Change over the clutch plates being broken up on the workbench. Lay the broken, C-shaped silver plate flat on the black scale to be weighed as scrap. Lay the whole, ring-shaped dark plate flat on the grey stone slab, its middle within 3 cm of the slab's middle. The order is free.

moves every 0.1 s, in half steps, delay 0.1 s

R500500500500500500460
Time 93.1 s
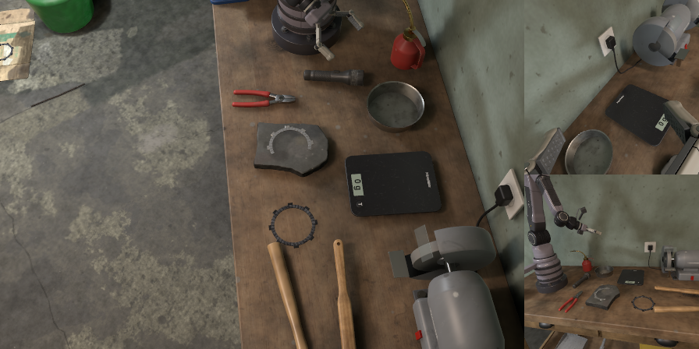C562 R529735452568546443436500423092

R496516500501500502460
R486542498504500503460
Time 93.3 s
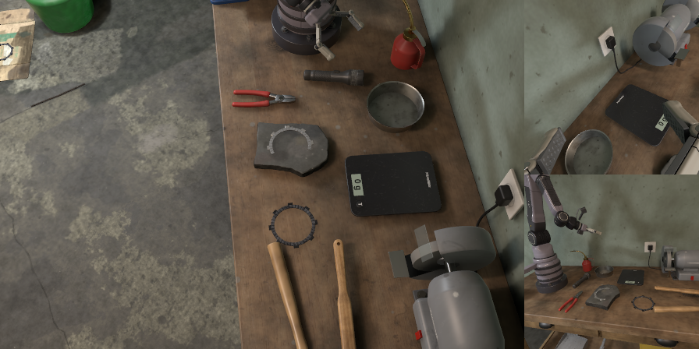C562 R529736452568547443436500423086

R477566498509500509460
R472584498512498516460
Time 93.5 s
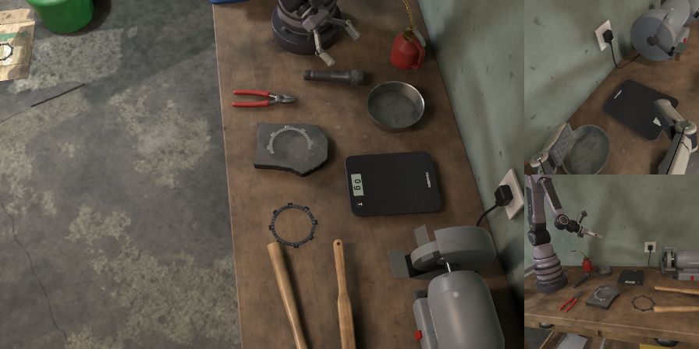C562 R526743451567550445436500423070

R470594497517498521460
R469596495518500523500
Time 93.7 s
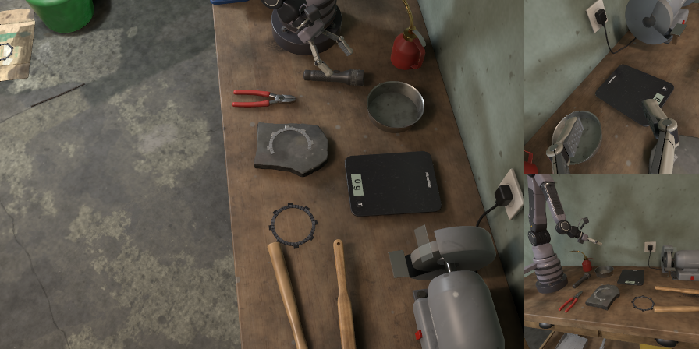C562 R523754451563558449437500422051

R468596498518500523500
R468596498519498522500
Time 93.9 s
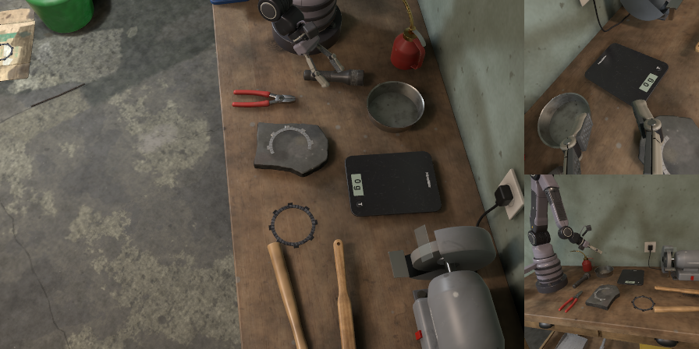C562 R519764450558567453437499422033

R468594498520498524500
R467594496520498524500
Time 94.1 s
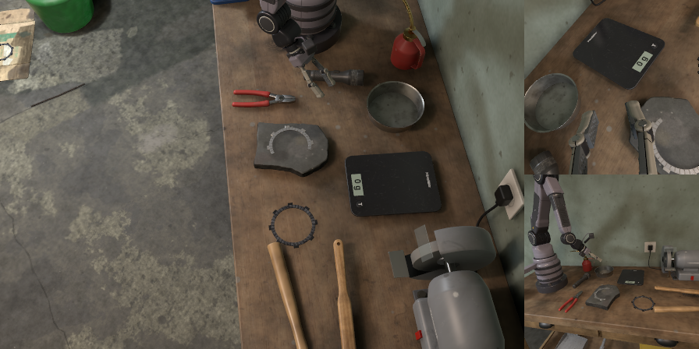C562 R516775450552575458438500422030

R467594496518498523500
R465594497518500523500
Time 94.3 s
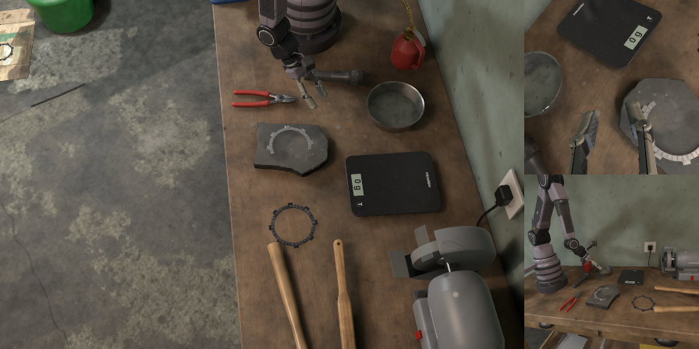C562 R512786449546581464438500421030

R463584498516500519500
R462570496510500511500
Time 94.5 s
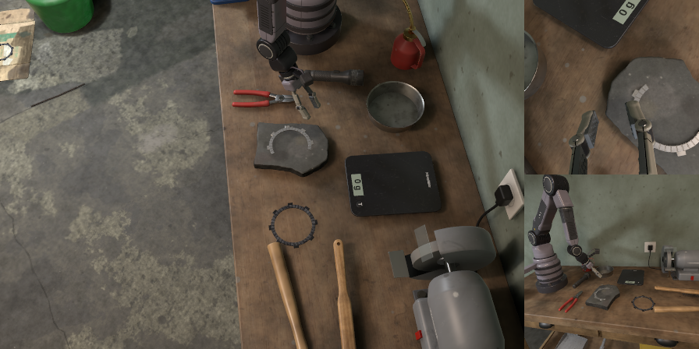C562 R508795449539587469438500421030

R471546496504500505500
R488518499
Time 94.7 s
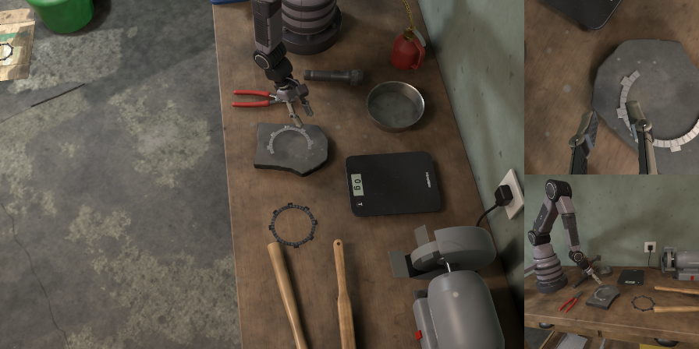C562 R505801449538588471438501421030

hold
hold
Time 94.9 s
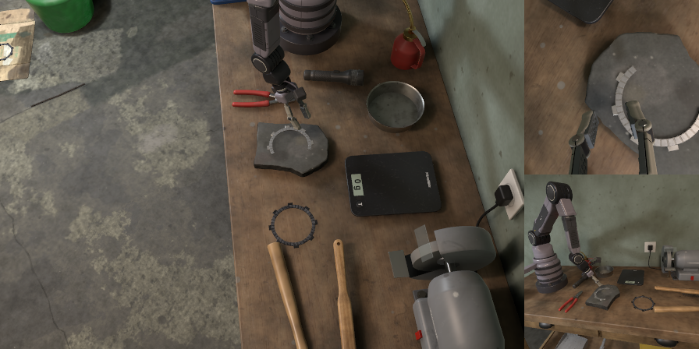C562 R504801449538588471438500421030

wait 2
R502520495
R504538489499502503500
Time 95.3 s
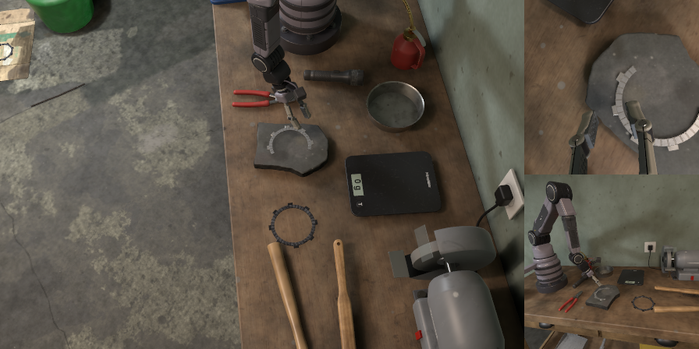C562 R505802448537588471438500421030

R505540491
R502532495500502500500
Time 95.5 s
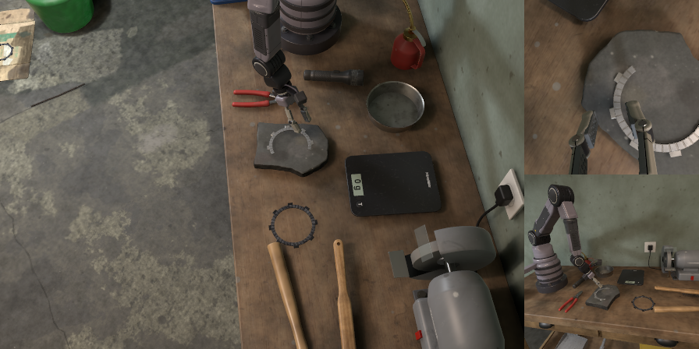C562 R505807447536588470438500422030

R501520497
R500510500
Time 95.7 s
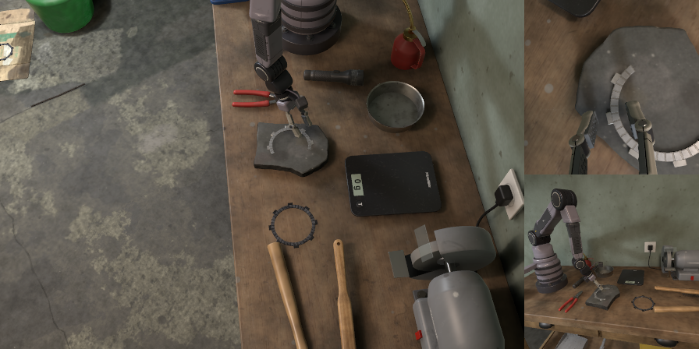C562 R505810447537588470437500422030

R500504500
hold
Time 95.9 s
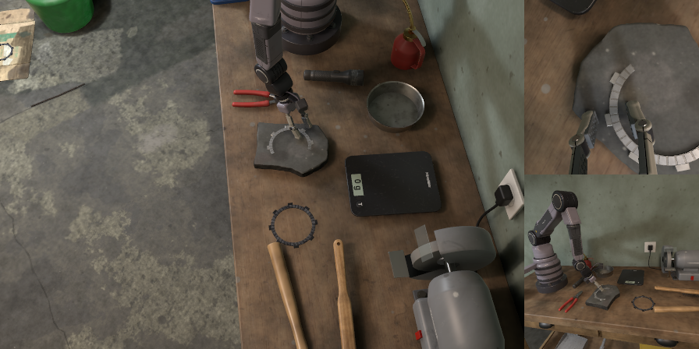C562 R505810447537588470437500422030

hold
R500502500500500500470
hold
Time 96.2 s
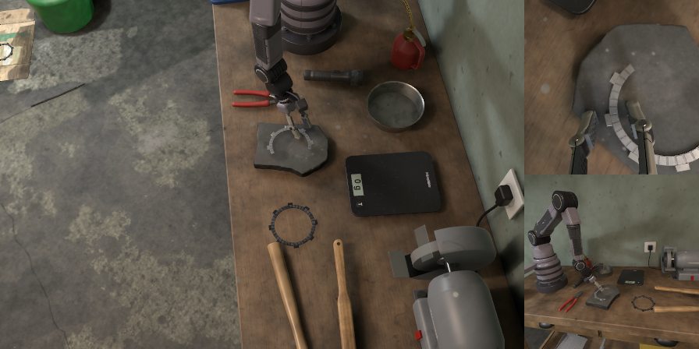C562 R505810447537588470437500422030

hold
hold
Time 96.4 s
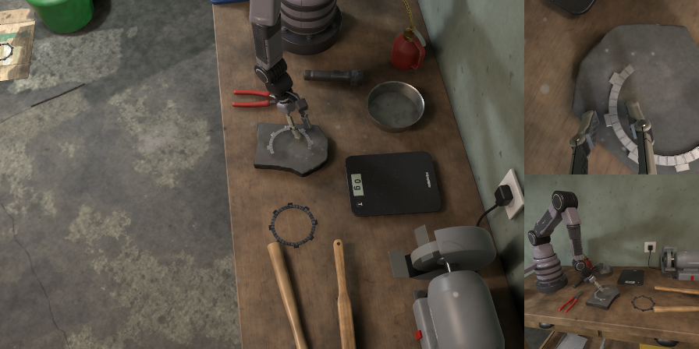C562 R505810447536588470437499422023

hold
hold
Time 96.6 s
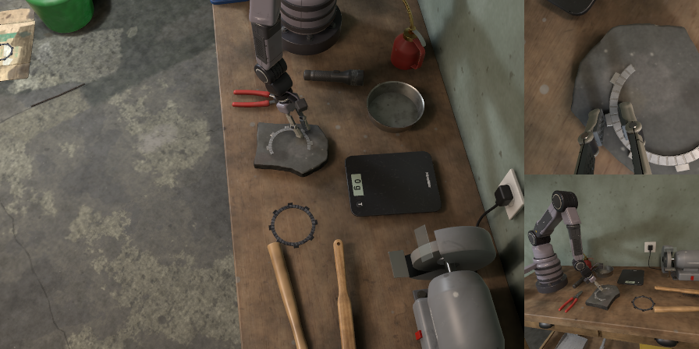C562 R505810447536588470437499422013

R501504502
hold
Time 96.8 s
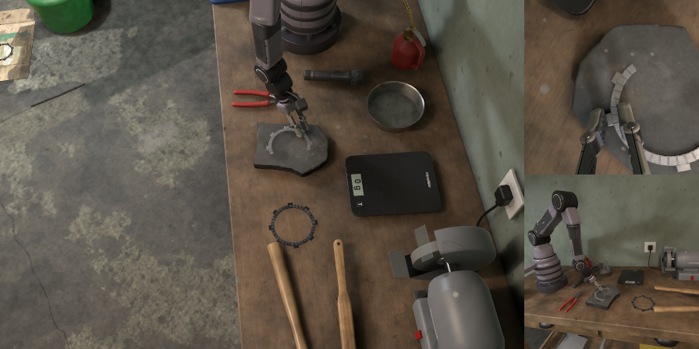C562 R505810447536588470437499422013

hold
hold
R504478500
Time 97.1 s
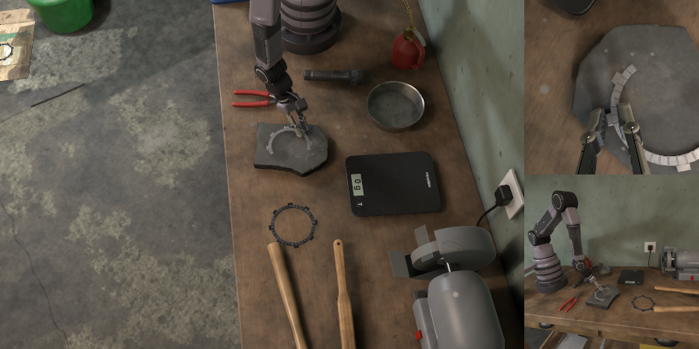C562 R505810447536588470437499422012

R514452498502498499500
R541448483500496500500
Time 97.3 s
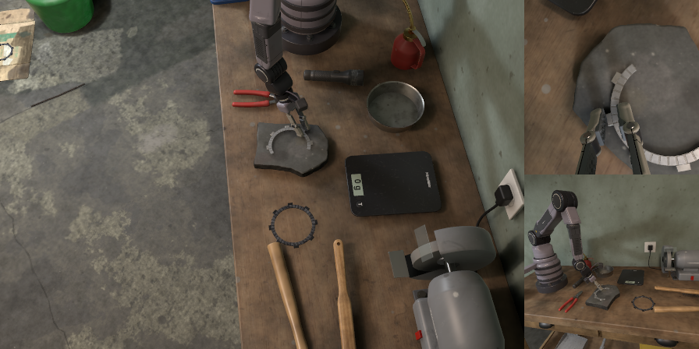C562 R506807446537588470437500422012

R568458470500494500500
R584472462500492500500
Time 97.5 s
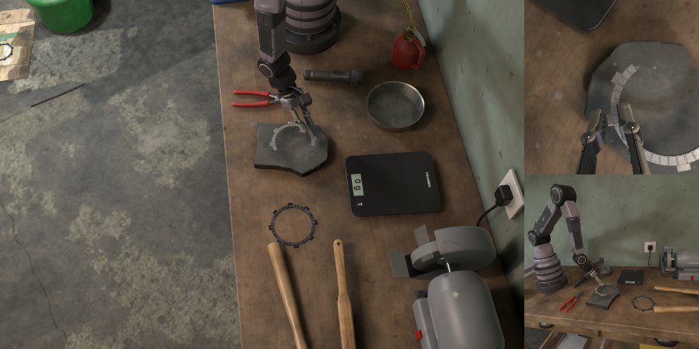C562 R512801444537588471439500421012

R589484459500492500500
R591494459500490500500
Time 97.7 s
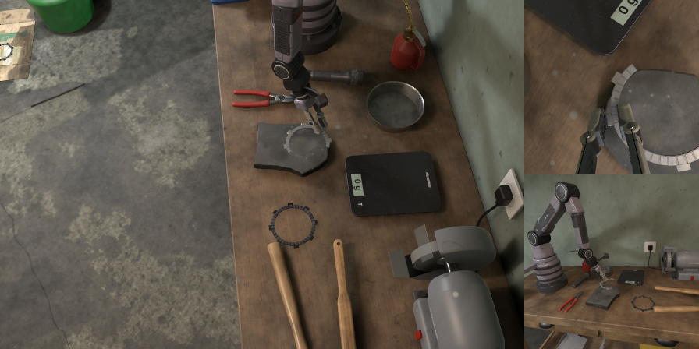C562 R521799440538588472441500419012

R591498459500490500500
R589500459500490500500
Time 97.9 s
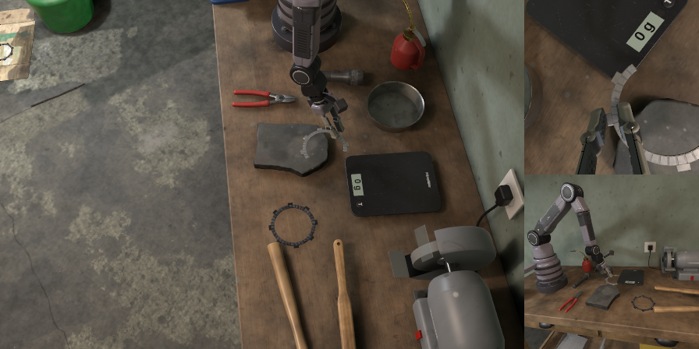C562 R532798435539588474444500417012

R589502459500490500500
R591502459499490498500
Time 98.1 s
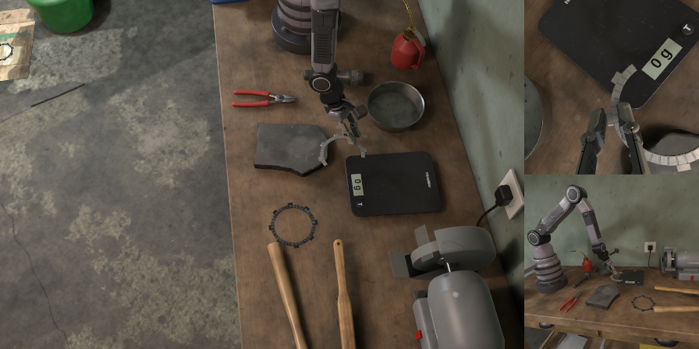C562 R542798431540588475448500415012

R591504459499490498500
R589508459500490500500
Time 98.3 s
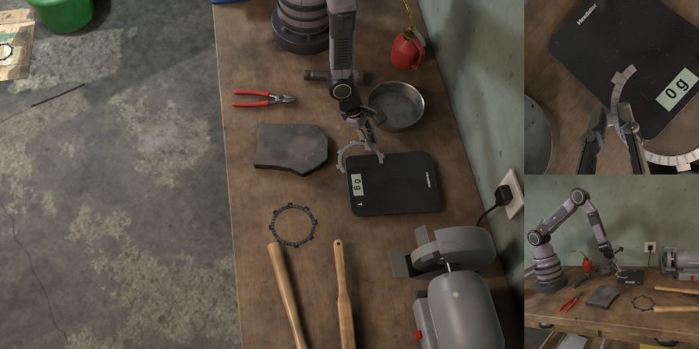C562 R552799427541588477451500413012

R585514459500492500500
R572526465500494500500
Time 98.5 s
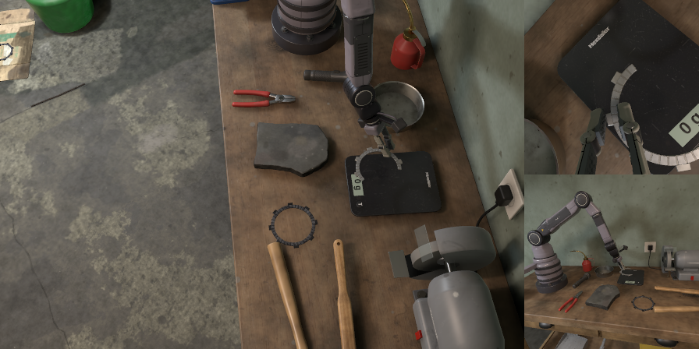C562 R562800422542588478454500411012

R552534475
R529524486
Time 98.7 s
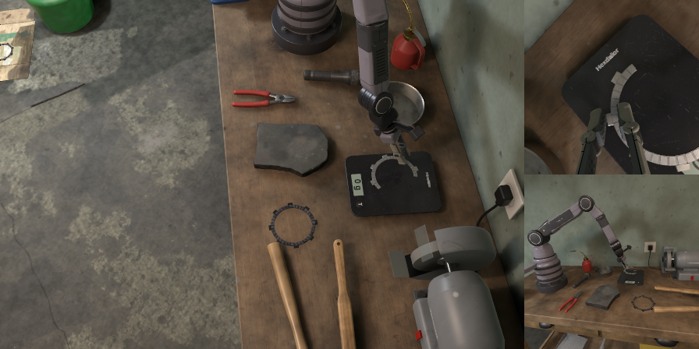C562 R569803419542588479456500410012

R509508496
hold
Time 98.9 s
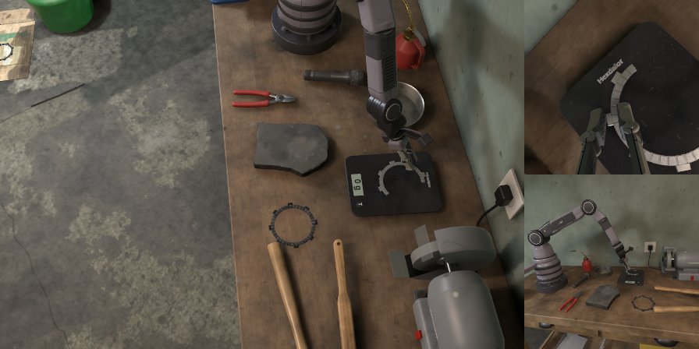C562 R572805418542588479456500410012

hold
R498518501
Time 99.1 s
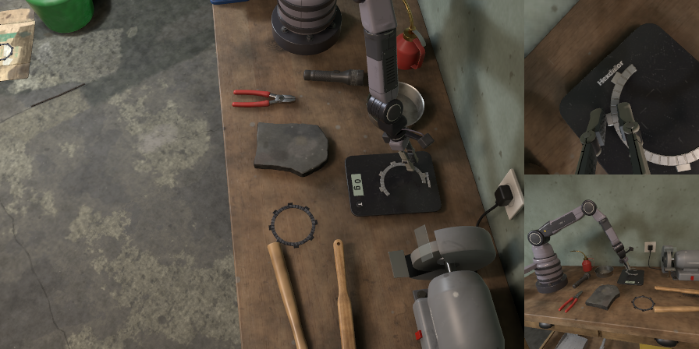C562 R572805418542588479456500410012

R500534500
R500534500
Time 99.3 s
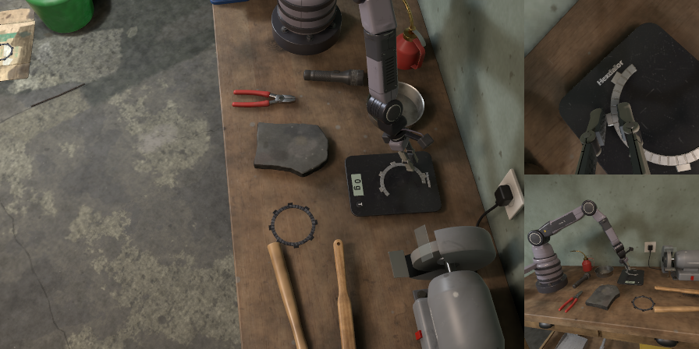C562 R572808418542588479456500410012

R500526500
R500516500
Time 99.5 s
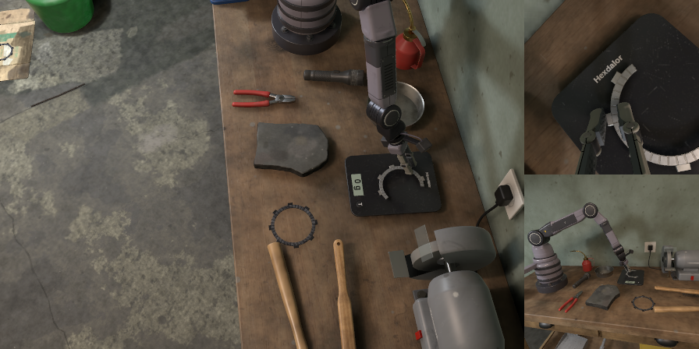C562 R572811418542588479456500410012

R500510500
hold
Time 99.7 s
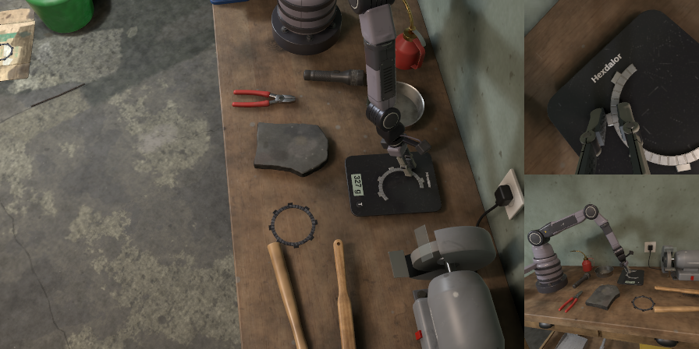C562 R572812418542588479456499410012

hold
R498510501502500499517
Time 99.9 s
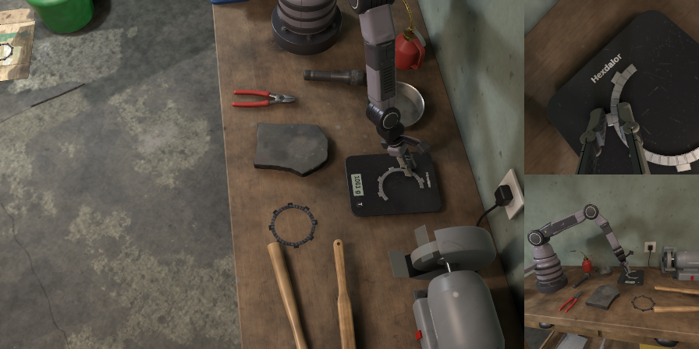C562 R572812418542588479456499410012

hold
hold
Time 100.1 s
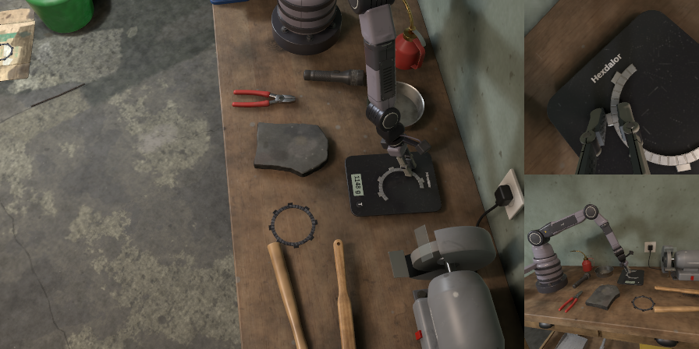C562 R572812418543588479456500410013

hold
hold
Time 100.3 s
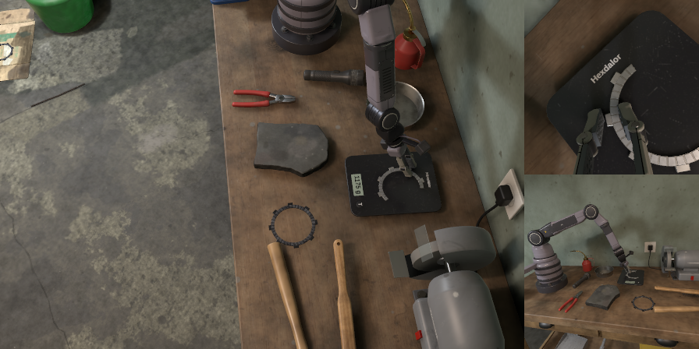C562 R572812417543588479456500410025

hold
R500508504501500502497
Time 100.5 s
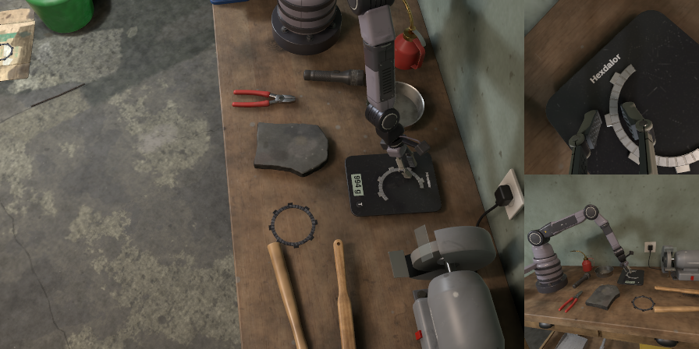C562 R572812417543588479456500410028

hold
R499508503501500502490
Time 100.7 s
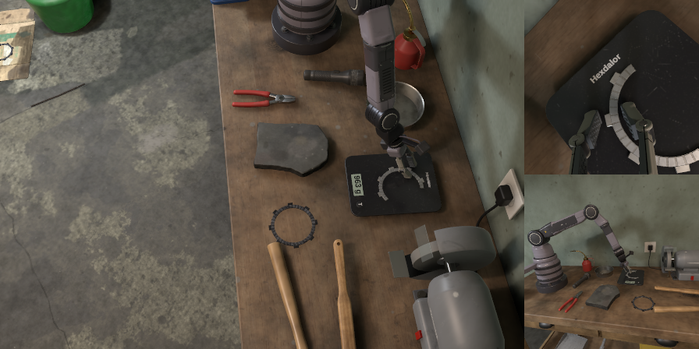C562 R572812418542588479456499410026

R499508503503500501505
hold
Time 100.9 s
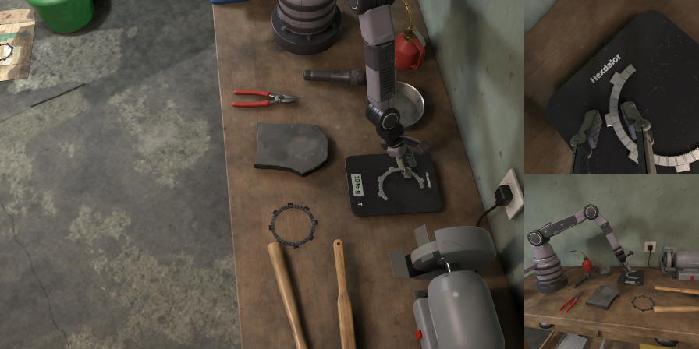C562 R572812417542588479456499410022

R499508503500500500505
hold
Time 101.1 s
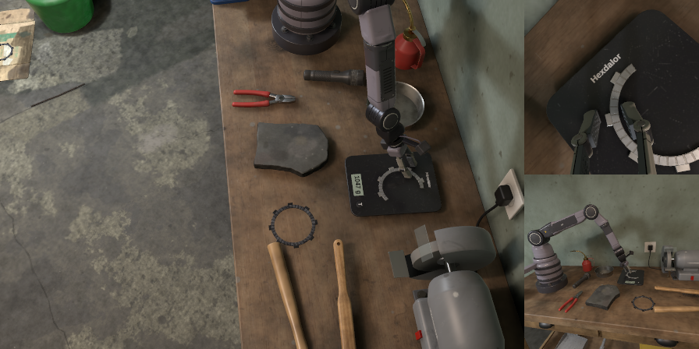C562 R572812418542588479456500410031

hold
hold
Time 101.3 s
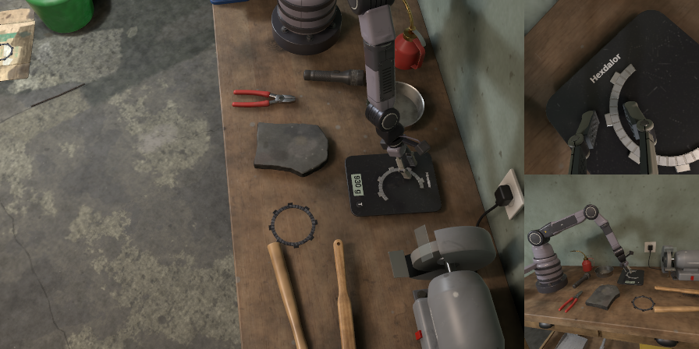C562 R572812418543588479456500410029

R498480501
R490454498
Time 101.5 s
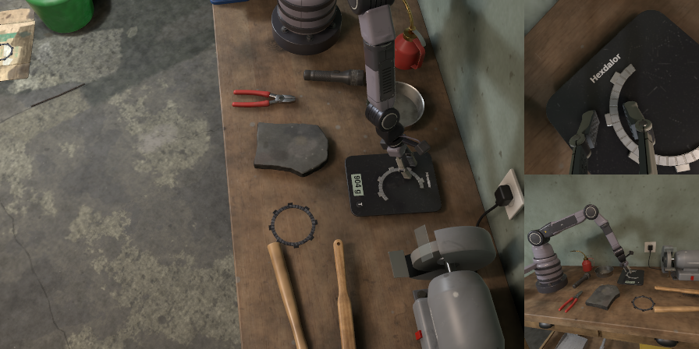C562 R571812418542588479456500410029

R464440486500508500500
R438446477500516500500
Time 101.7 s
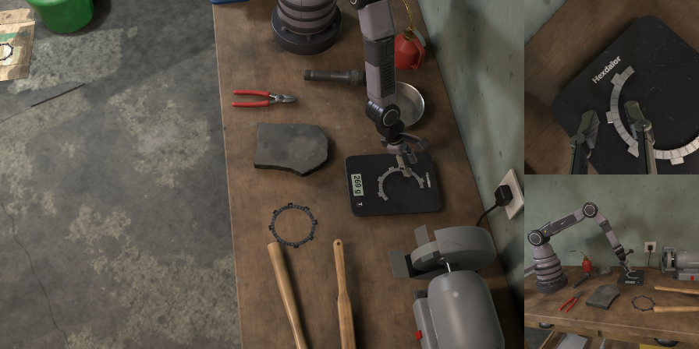C562 R570806417542588478455500411029

R420462467499524498500
R409480464497532499500
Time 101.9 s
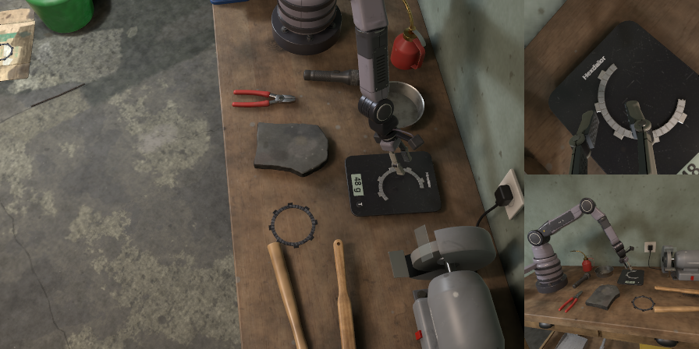C562 R562800414541588475449500414029

R407490463497534499500
R407496463497534499500
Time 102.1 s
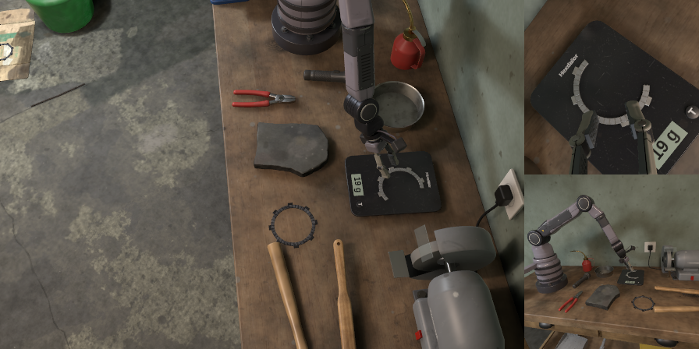C562 R552798410538587469438499422029

R406500461497534499500
R406502461497534499500
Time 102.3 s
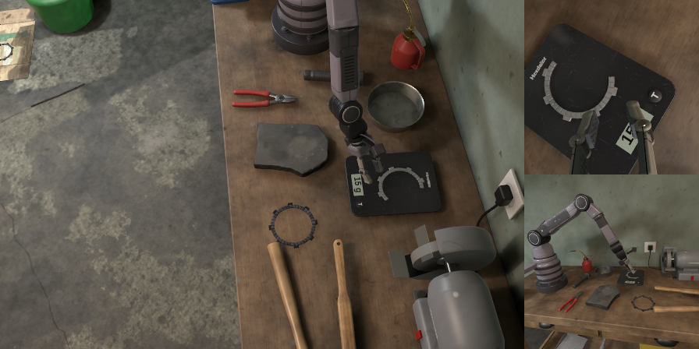C562 R541798405534587464428499430029

R407500463496534497500
R407500463496536497500
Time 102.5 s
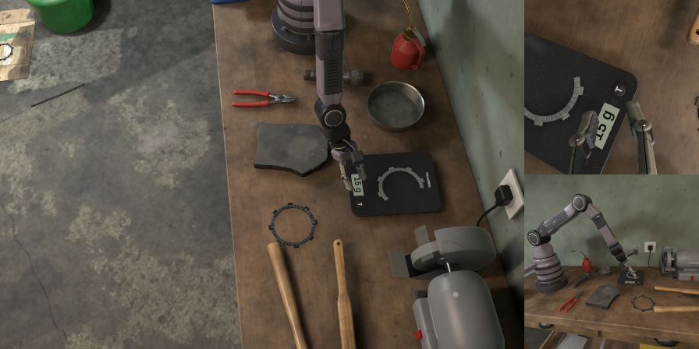C562 R531798401530586459420499440029

R406500461497536499500
R406502461497534499500
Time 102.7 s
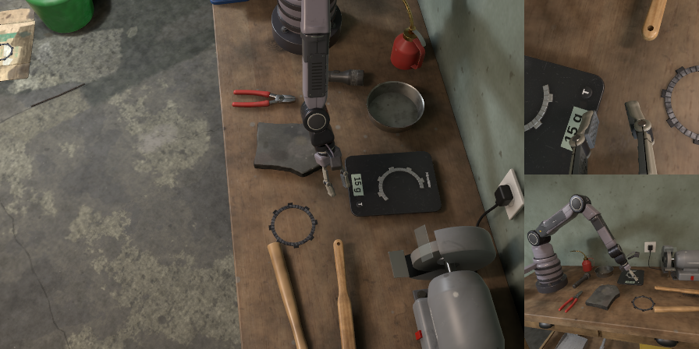C562 R520798397525585454412499452029

R406504461497534499500
R408506462497534499500
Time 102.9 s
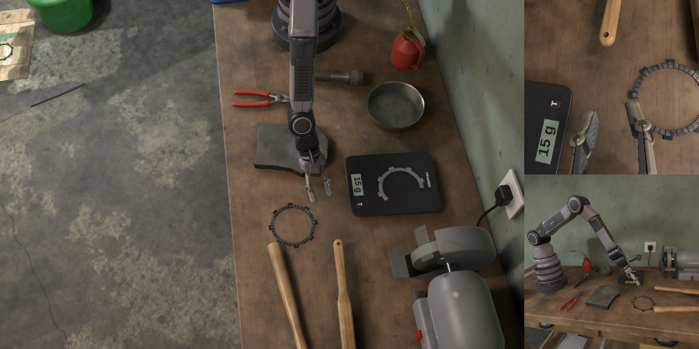C562 R510798393519585450407500463029

R408514462497532499500
R412522465497528499500
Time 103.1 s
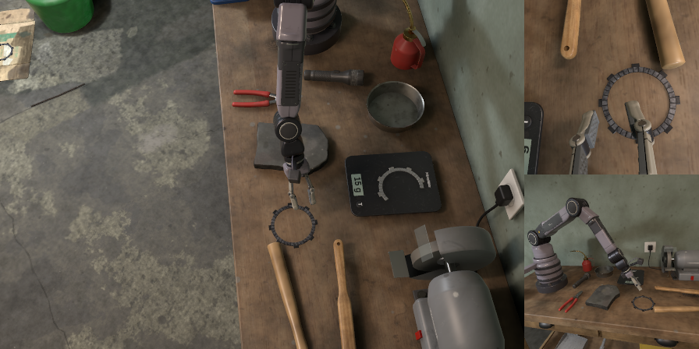C562 R500799388513584447403500476029

R432538473498520501500
R453546480500512500500
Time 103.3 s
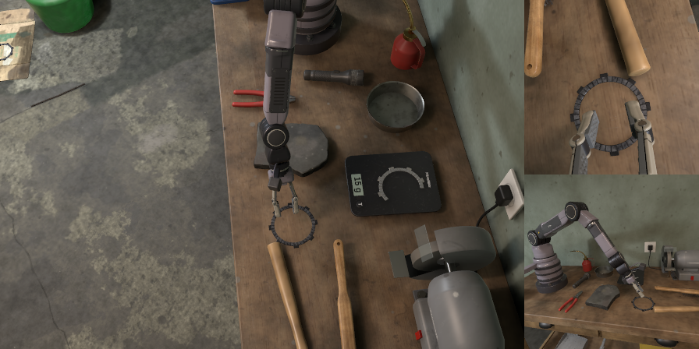C562 R490802385508584446401500485029

R475532490
hold
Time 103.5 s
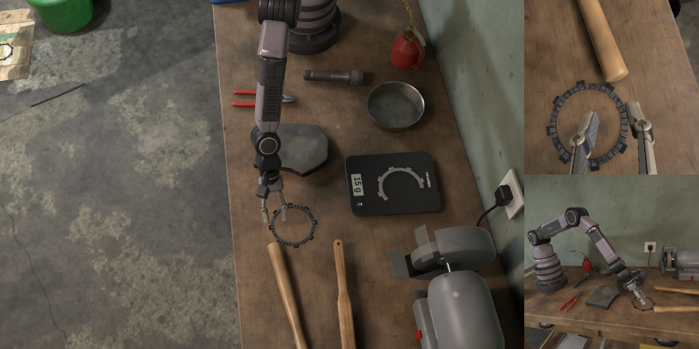C562 R486807383506584446401500489029

hold
hold
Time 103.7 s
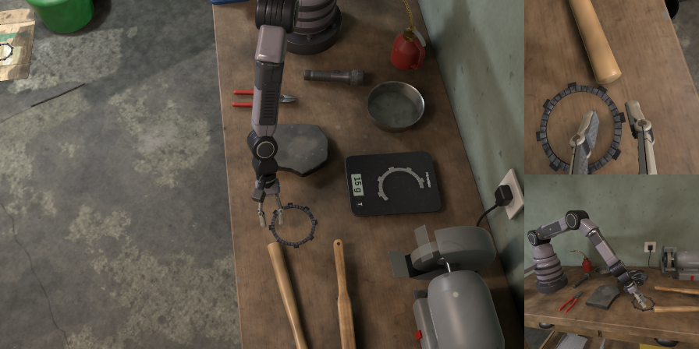C562 R486808383506584445401500489029

R498520501
R494540501498502501500
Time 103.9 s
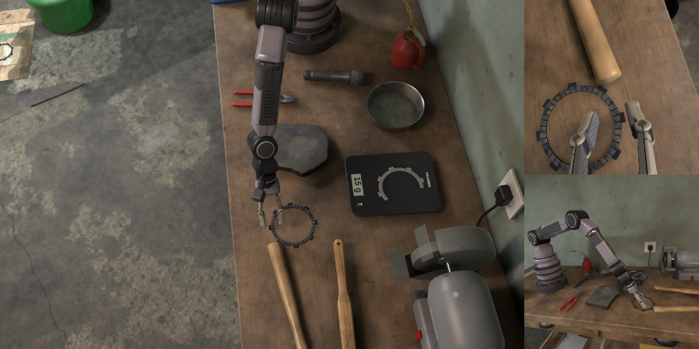C562 R486808383506584445401500488029

R494540501
R497532499
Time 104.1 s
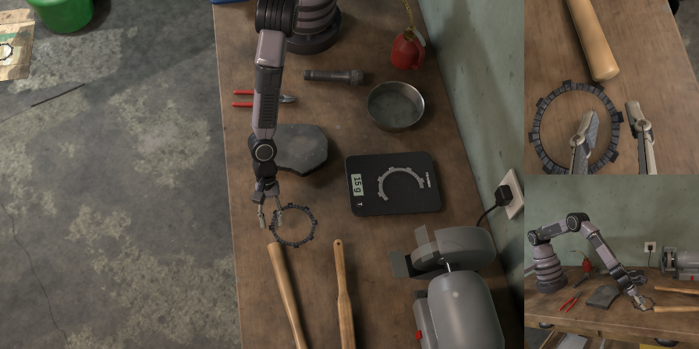C562 R485813383506583445401500489029

R500522500
R500512500
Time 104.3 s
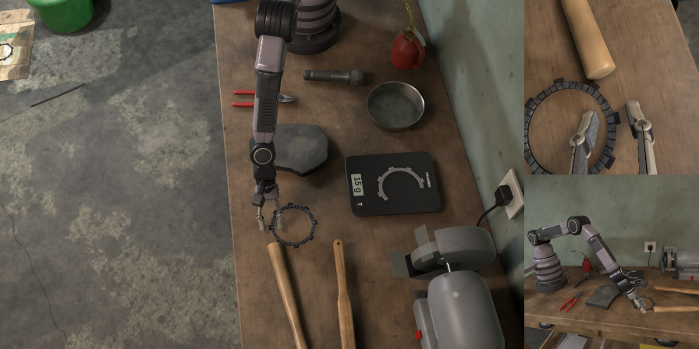C562 R485816383506583445401500489029

hold
R501508502502500499500
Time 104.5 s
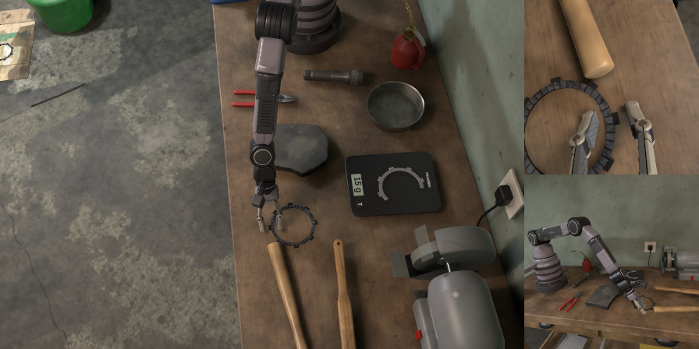C562 R485816383505583445401500490029

hold
hold
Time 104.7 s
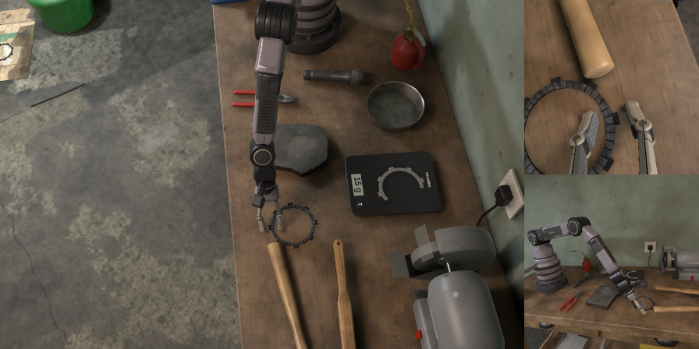C562 R485816383505583445401500490029

R501506502
R501504502500500500490
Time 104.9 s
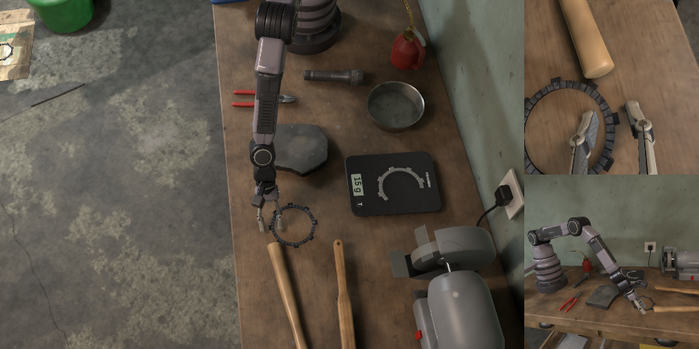C562 R485816383505583445401500490029

R501504502500500500490
R501504502502500499490
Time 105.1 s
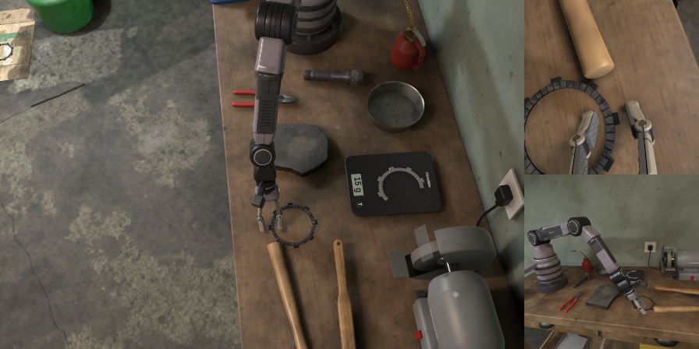C562 R485816383505583445401499490026

R503504501502500499490
R503504501502500499480
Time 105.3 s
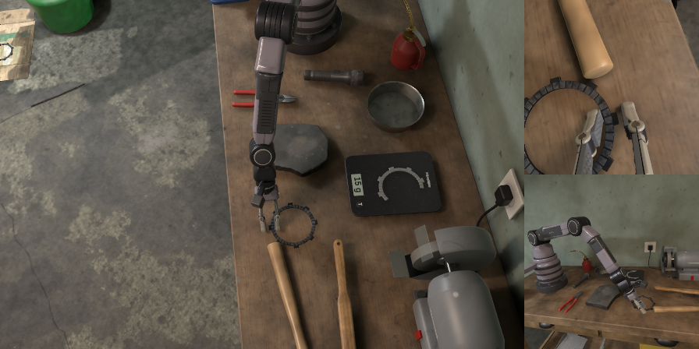C562 R484816383505583445401499490017

hold
hold
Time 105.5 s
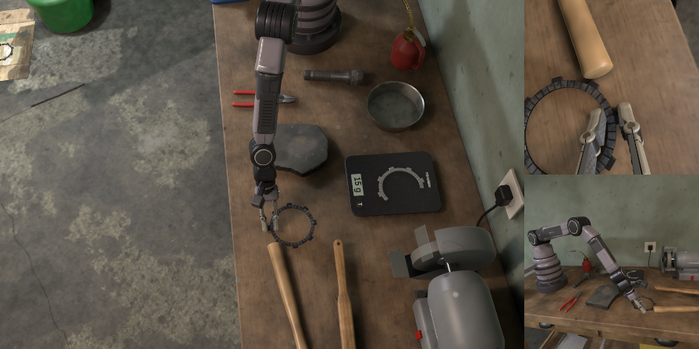C562 R485816383505583445401499490013

R503504501499500498500
hold
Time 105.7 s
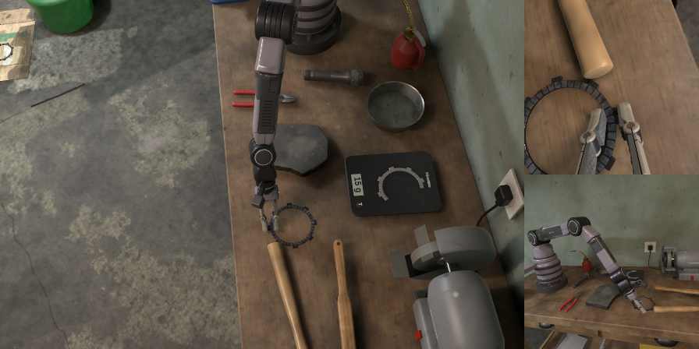C562 R485816383505583445401499490012

hold
hold
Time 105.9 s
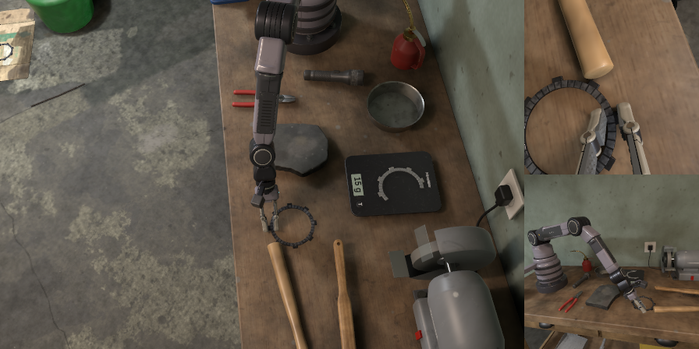C562 R485816383505583445401500490012

R501476502
R502446508502498499500
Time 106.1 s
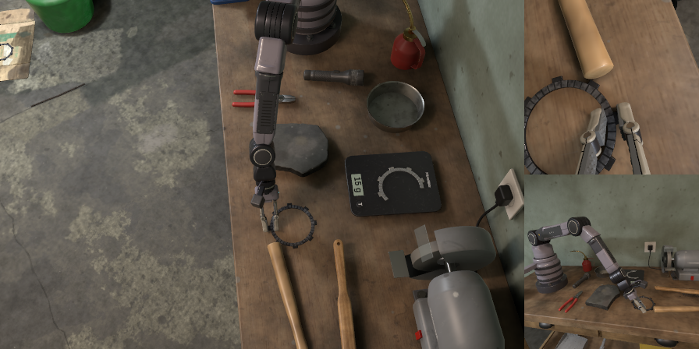C562 R485814383506583445401500490012

R502426528500490500500
R504428554500482500500
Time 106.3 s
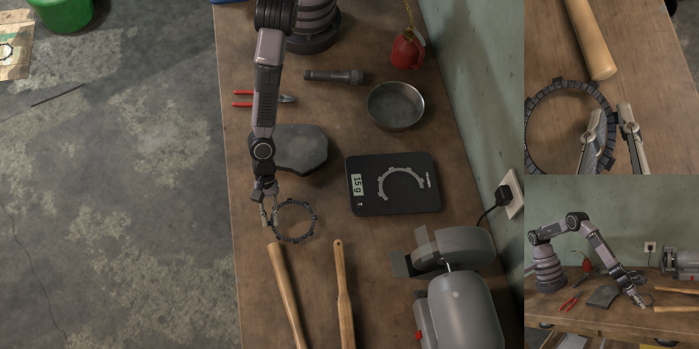C562 R485806386507583445401500487012

R504446578500478500500
R506468595500476500500
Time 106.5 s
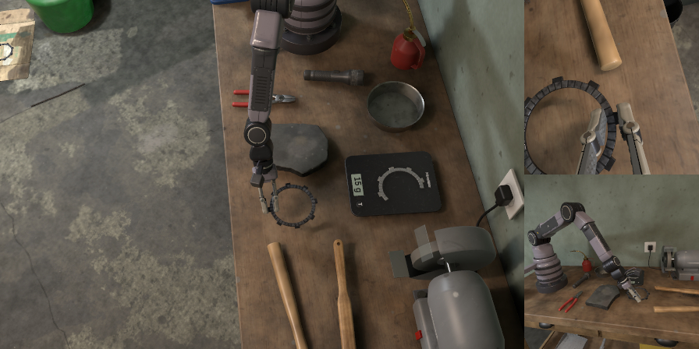C562 R485800394511583446402500479012

R506484601499474498500
R507496603499474498500
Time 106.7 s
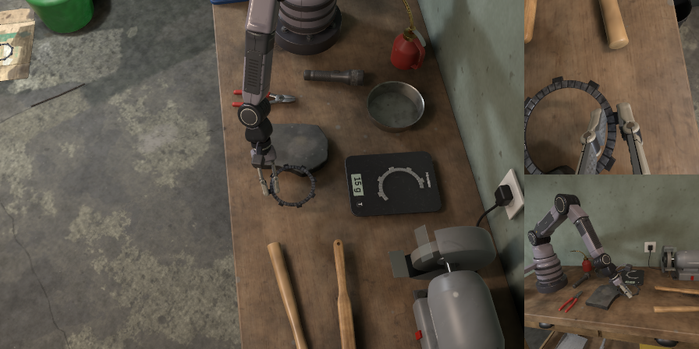C562 R486798405517583447405500469012

R505504604500474500500
R506508601500476500500
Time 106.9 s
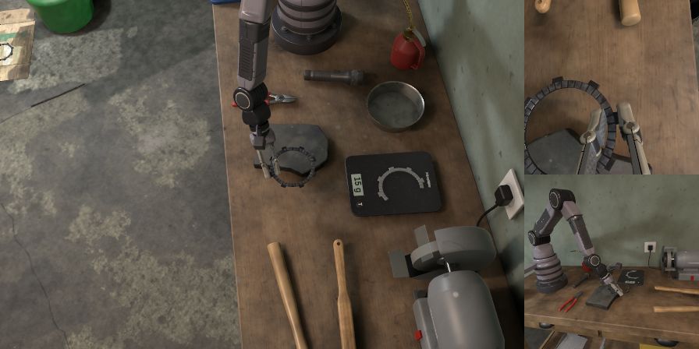C562 R486799416522583449408500460012

R507518588500482500500
R504524569500488500500
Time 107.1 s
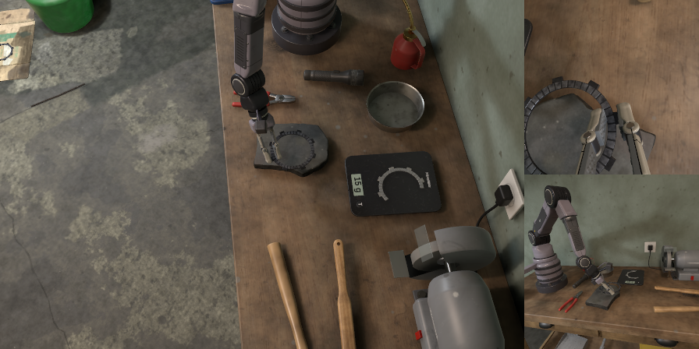C562 R487800426525583450411499454012

R501518539
R501508511502498499500
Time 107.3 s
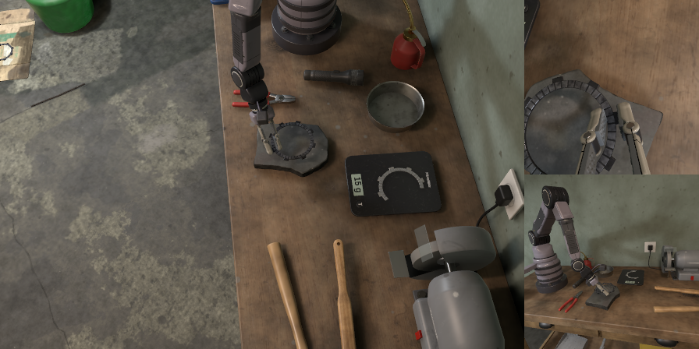C562 R487802431527583451412500452012

R500502500
R500500500
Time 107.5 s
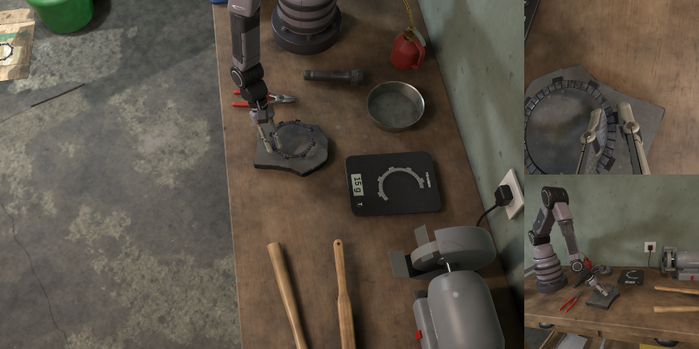C562 R487803431527583452413500451012

R500502500
R500518500
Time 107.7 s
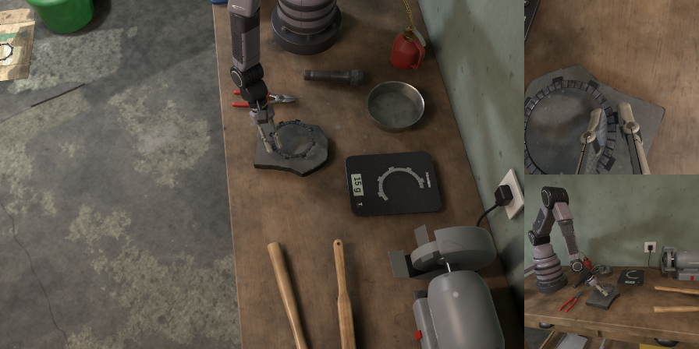C562 R487803431527583452413500451012

R500532500
R500534500
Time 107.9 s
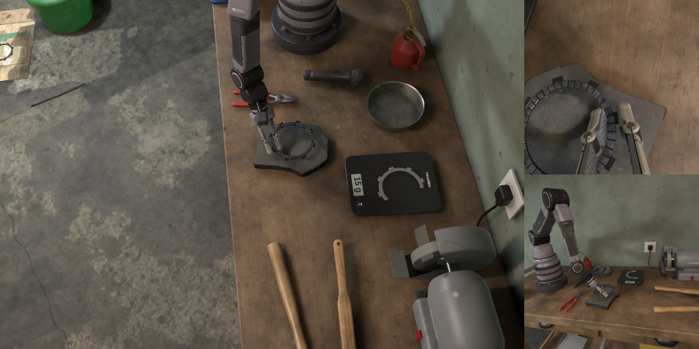C562 R487807431527583452413500451012

R500526500
R500516500
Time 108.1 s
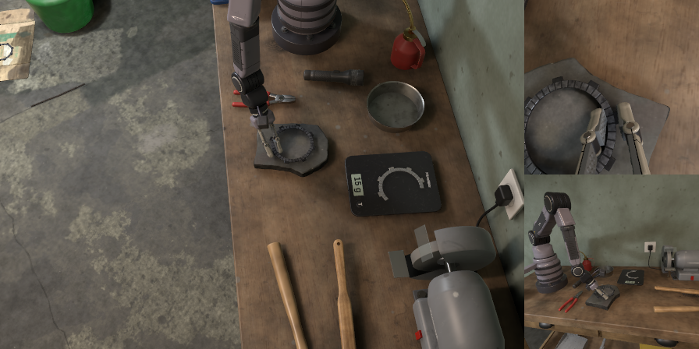C562 R487810431527583452413500451012

R500510500
hold
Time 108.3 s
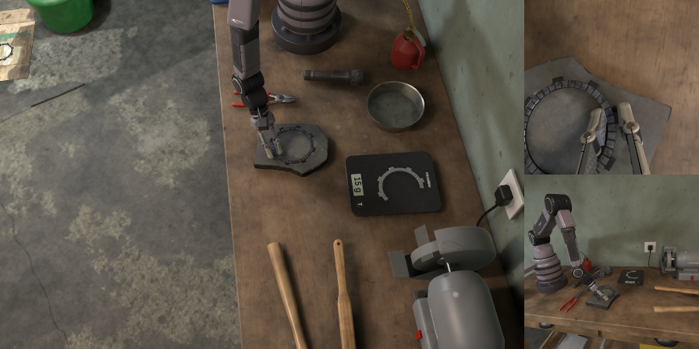C562 R487810431527583452413500451012

hold
R500506500501500502517
hold
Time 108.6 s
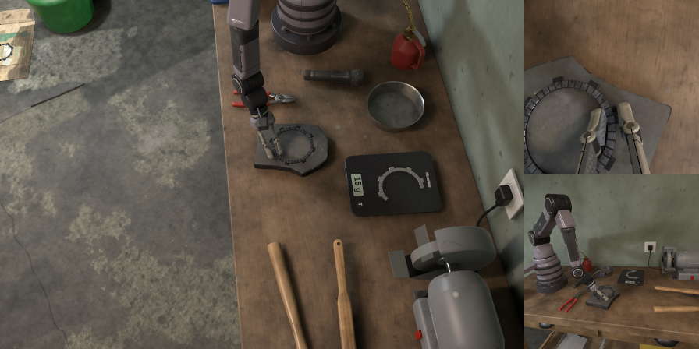C562 R487810431527583452413500451013

hold
hold
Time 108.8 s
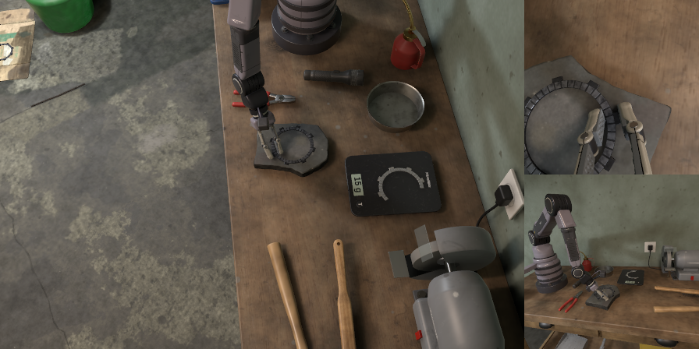C562 R487810431527583451413500451024

hold
hold
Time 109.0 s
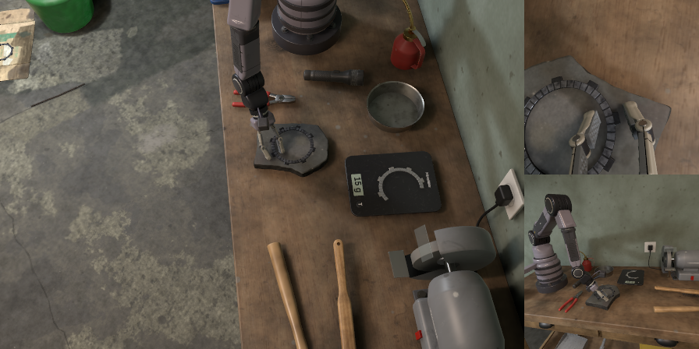C562 R487810431527583451413500451028

R501492502
R499470503
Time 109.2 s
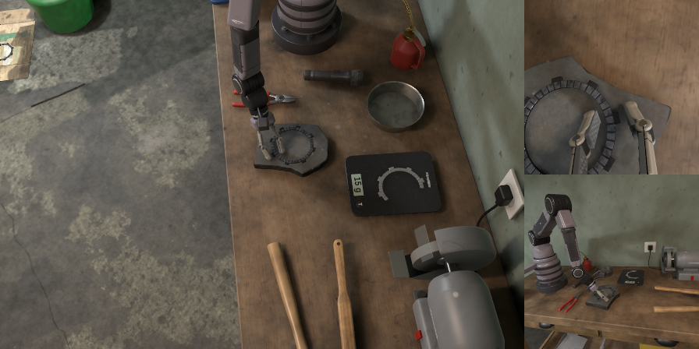C562 R487810431527583452413500451029

R498442505500500500540
R494422512500500500540
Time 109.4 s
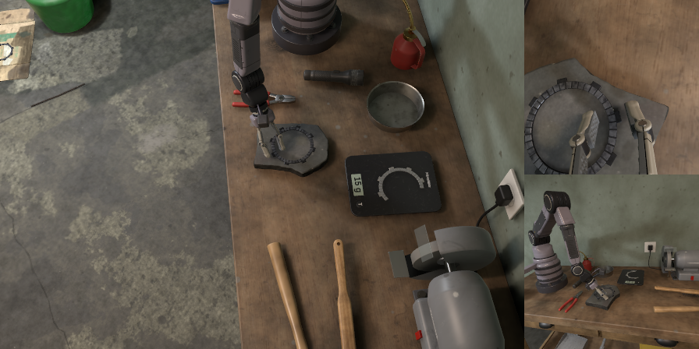C562 R487804432527583452413500451031

R491412518500500500540
R488412521499500498540
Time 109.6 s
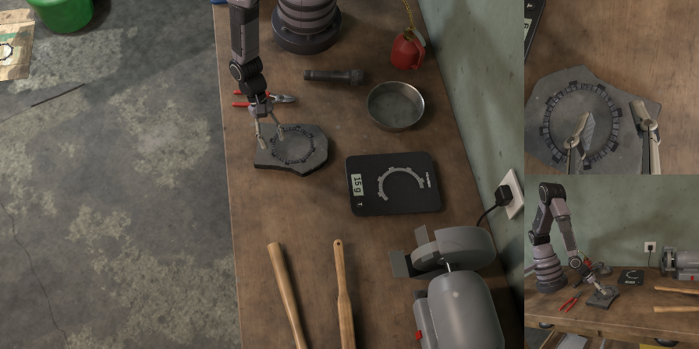C562 R486794433526583452413499451046

R490420520499500498540
R491430518502500499538
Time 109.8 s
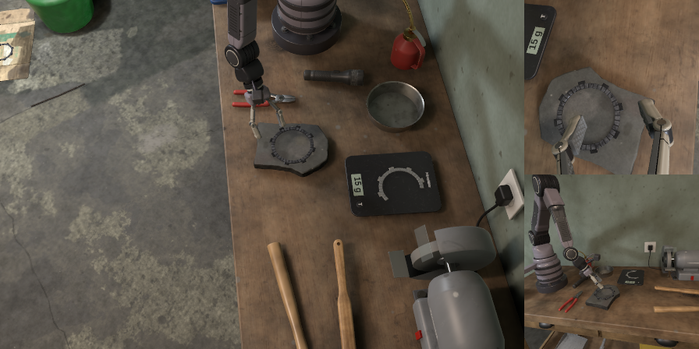C562 R484785436527583451413500452063

R494452514
R496480506
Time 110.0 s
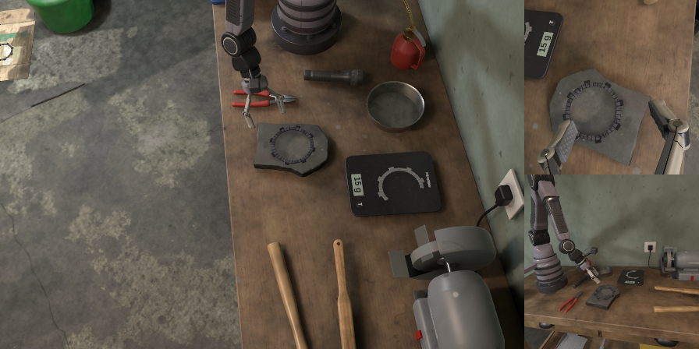C562 R483779437527583452413500452080

hold
hold
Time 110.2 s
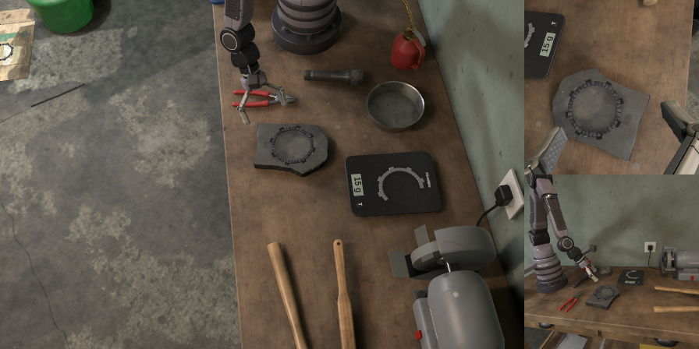C562 R483778438527584452413500452092

R500500500
hold
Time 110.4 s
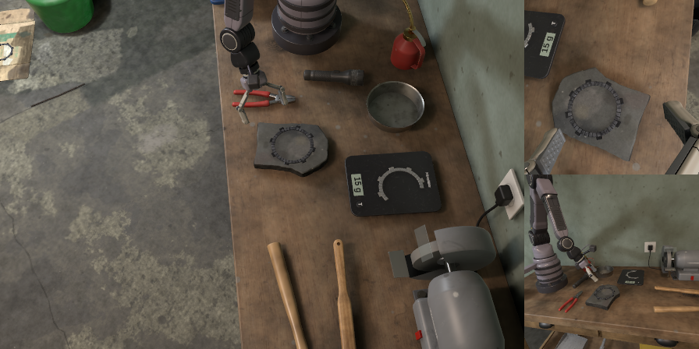C562 R483778438527584452413500452092

hold
hold
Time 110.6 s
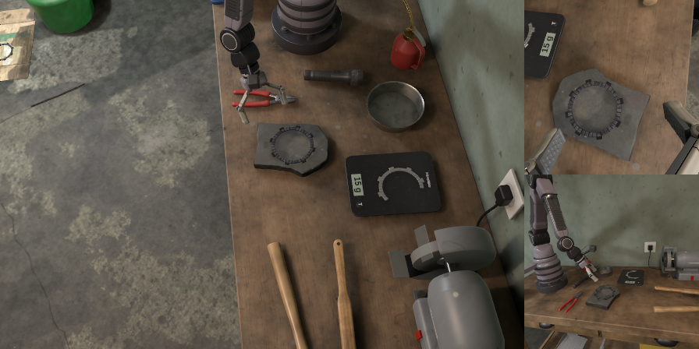C562 R483778438527584452413500452092

hold
hold
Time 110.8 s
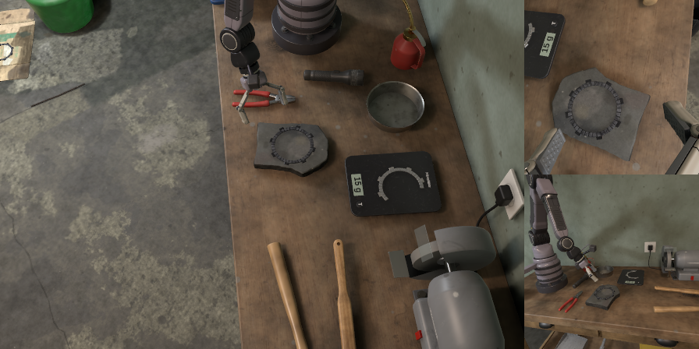C562 R483778438527584452413500452092

hold
hold
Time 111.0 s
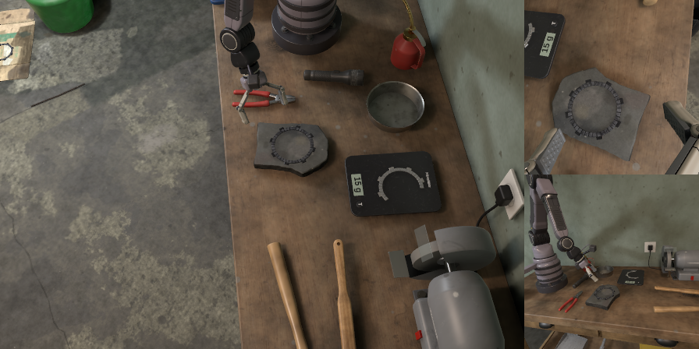C562 R483778438527584452413500452092

hold
hold
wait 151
done
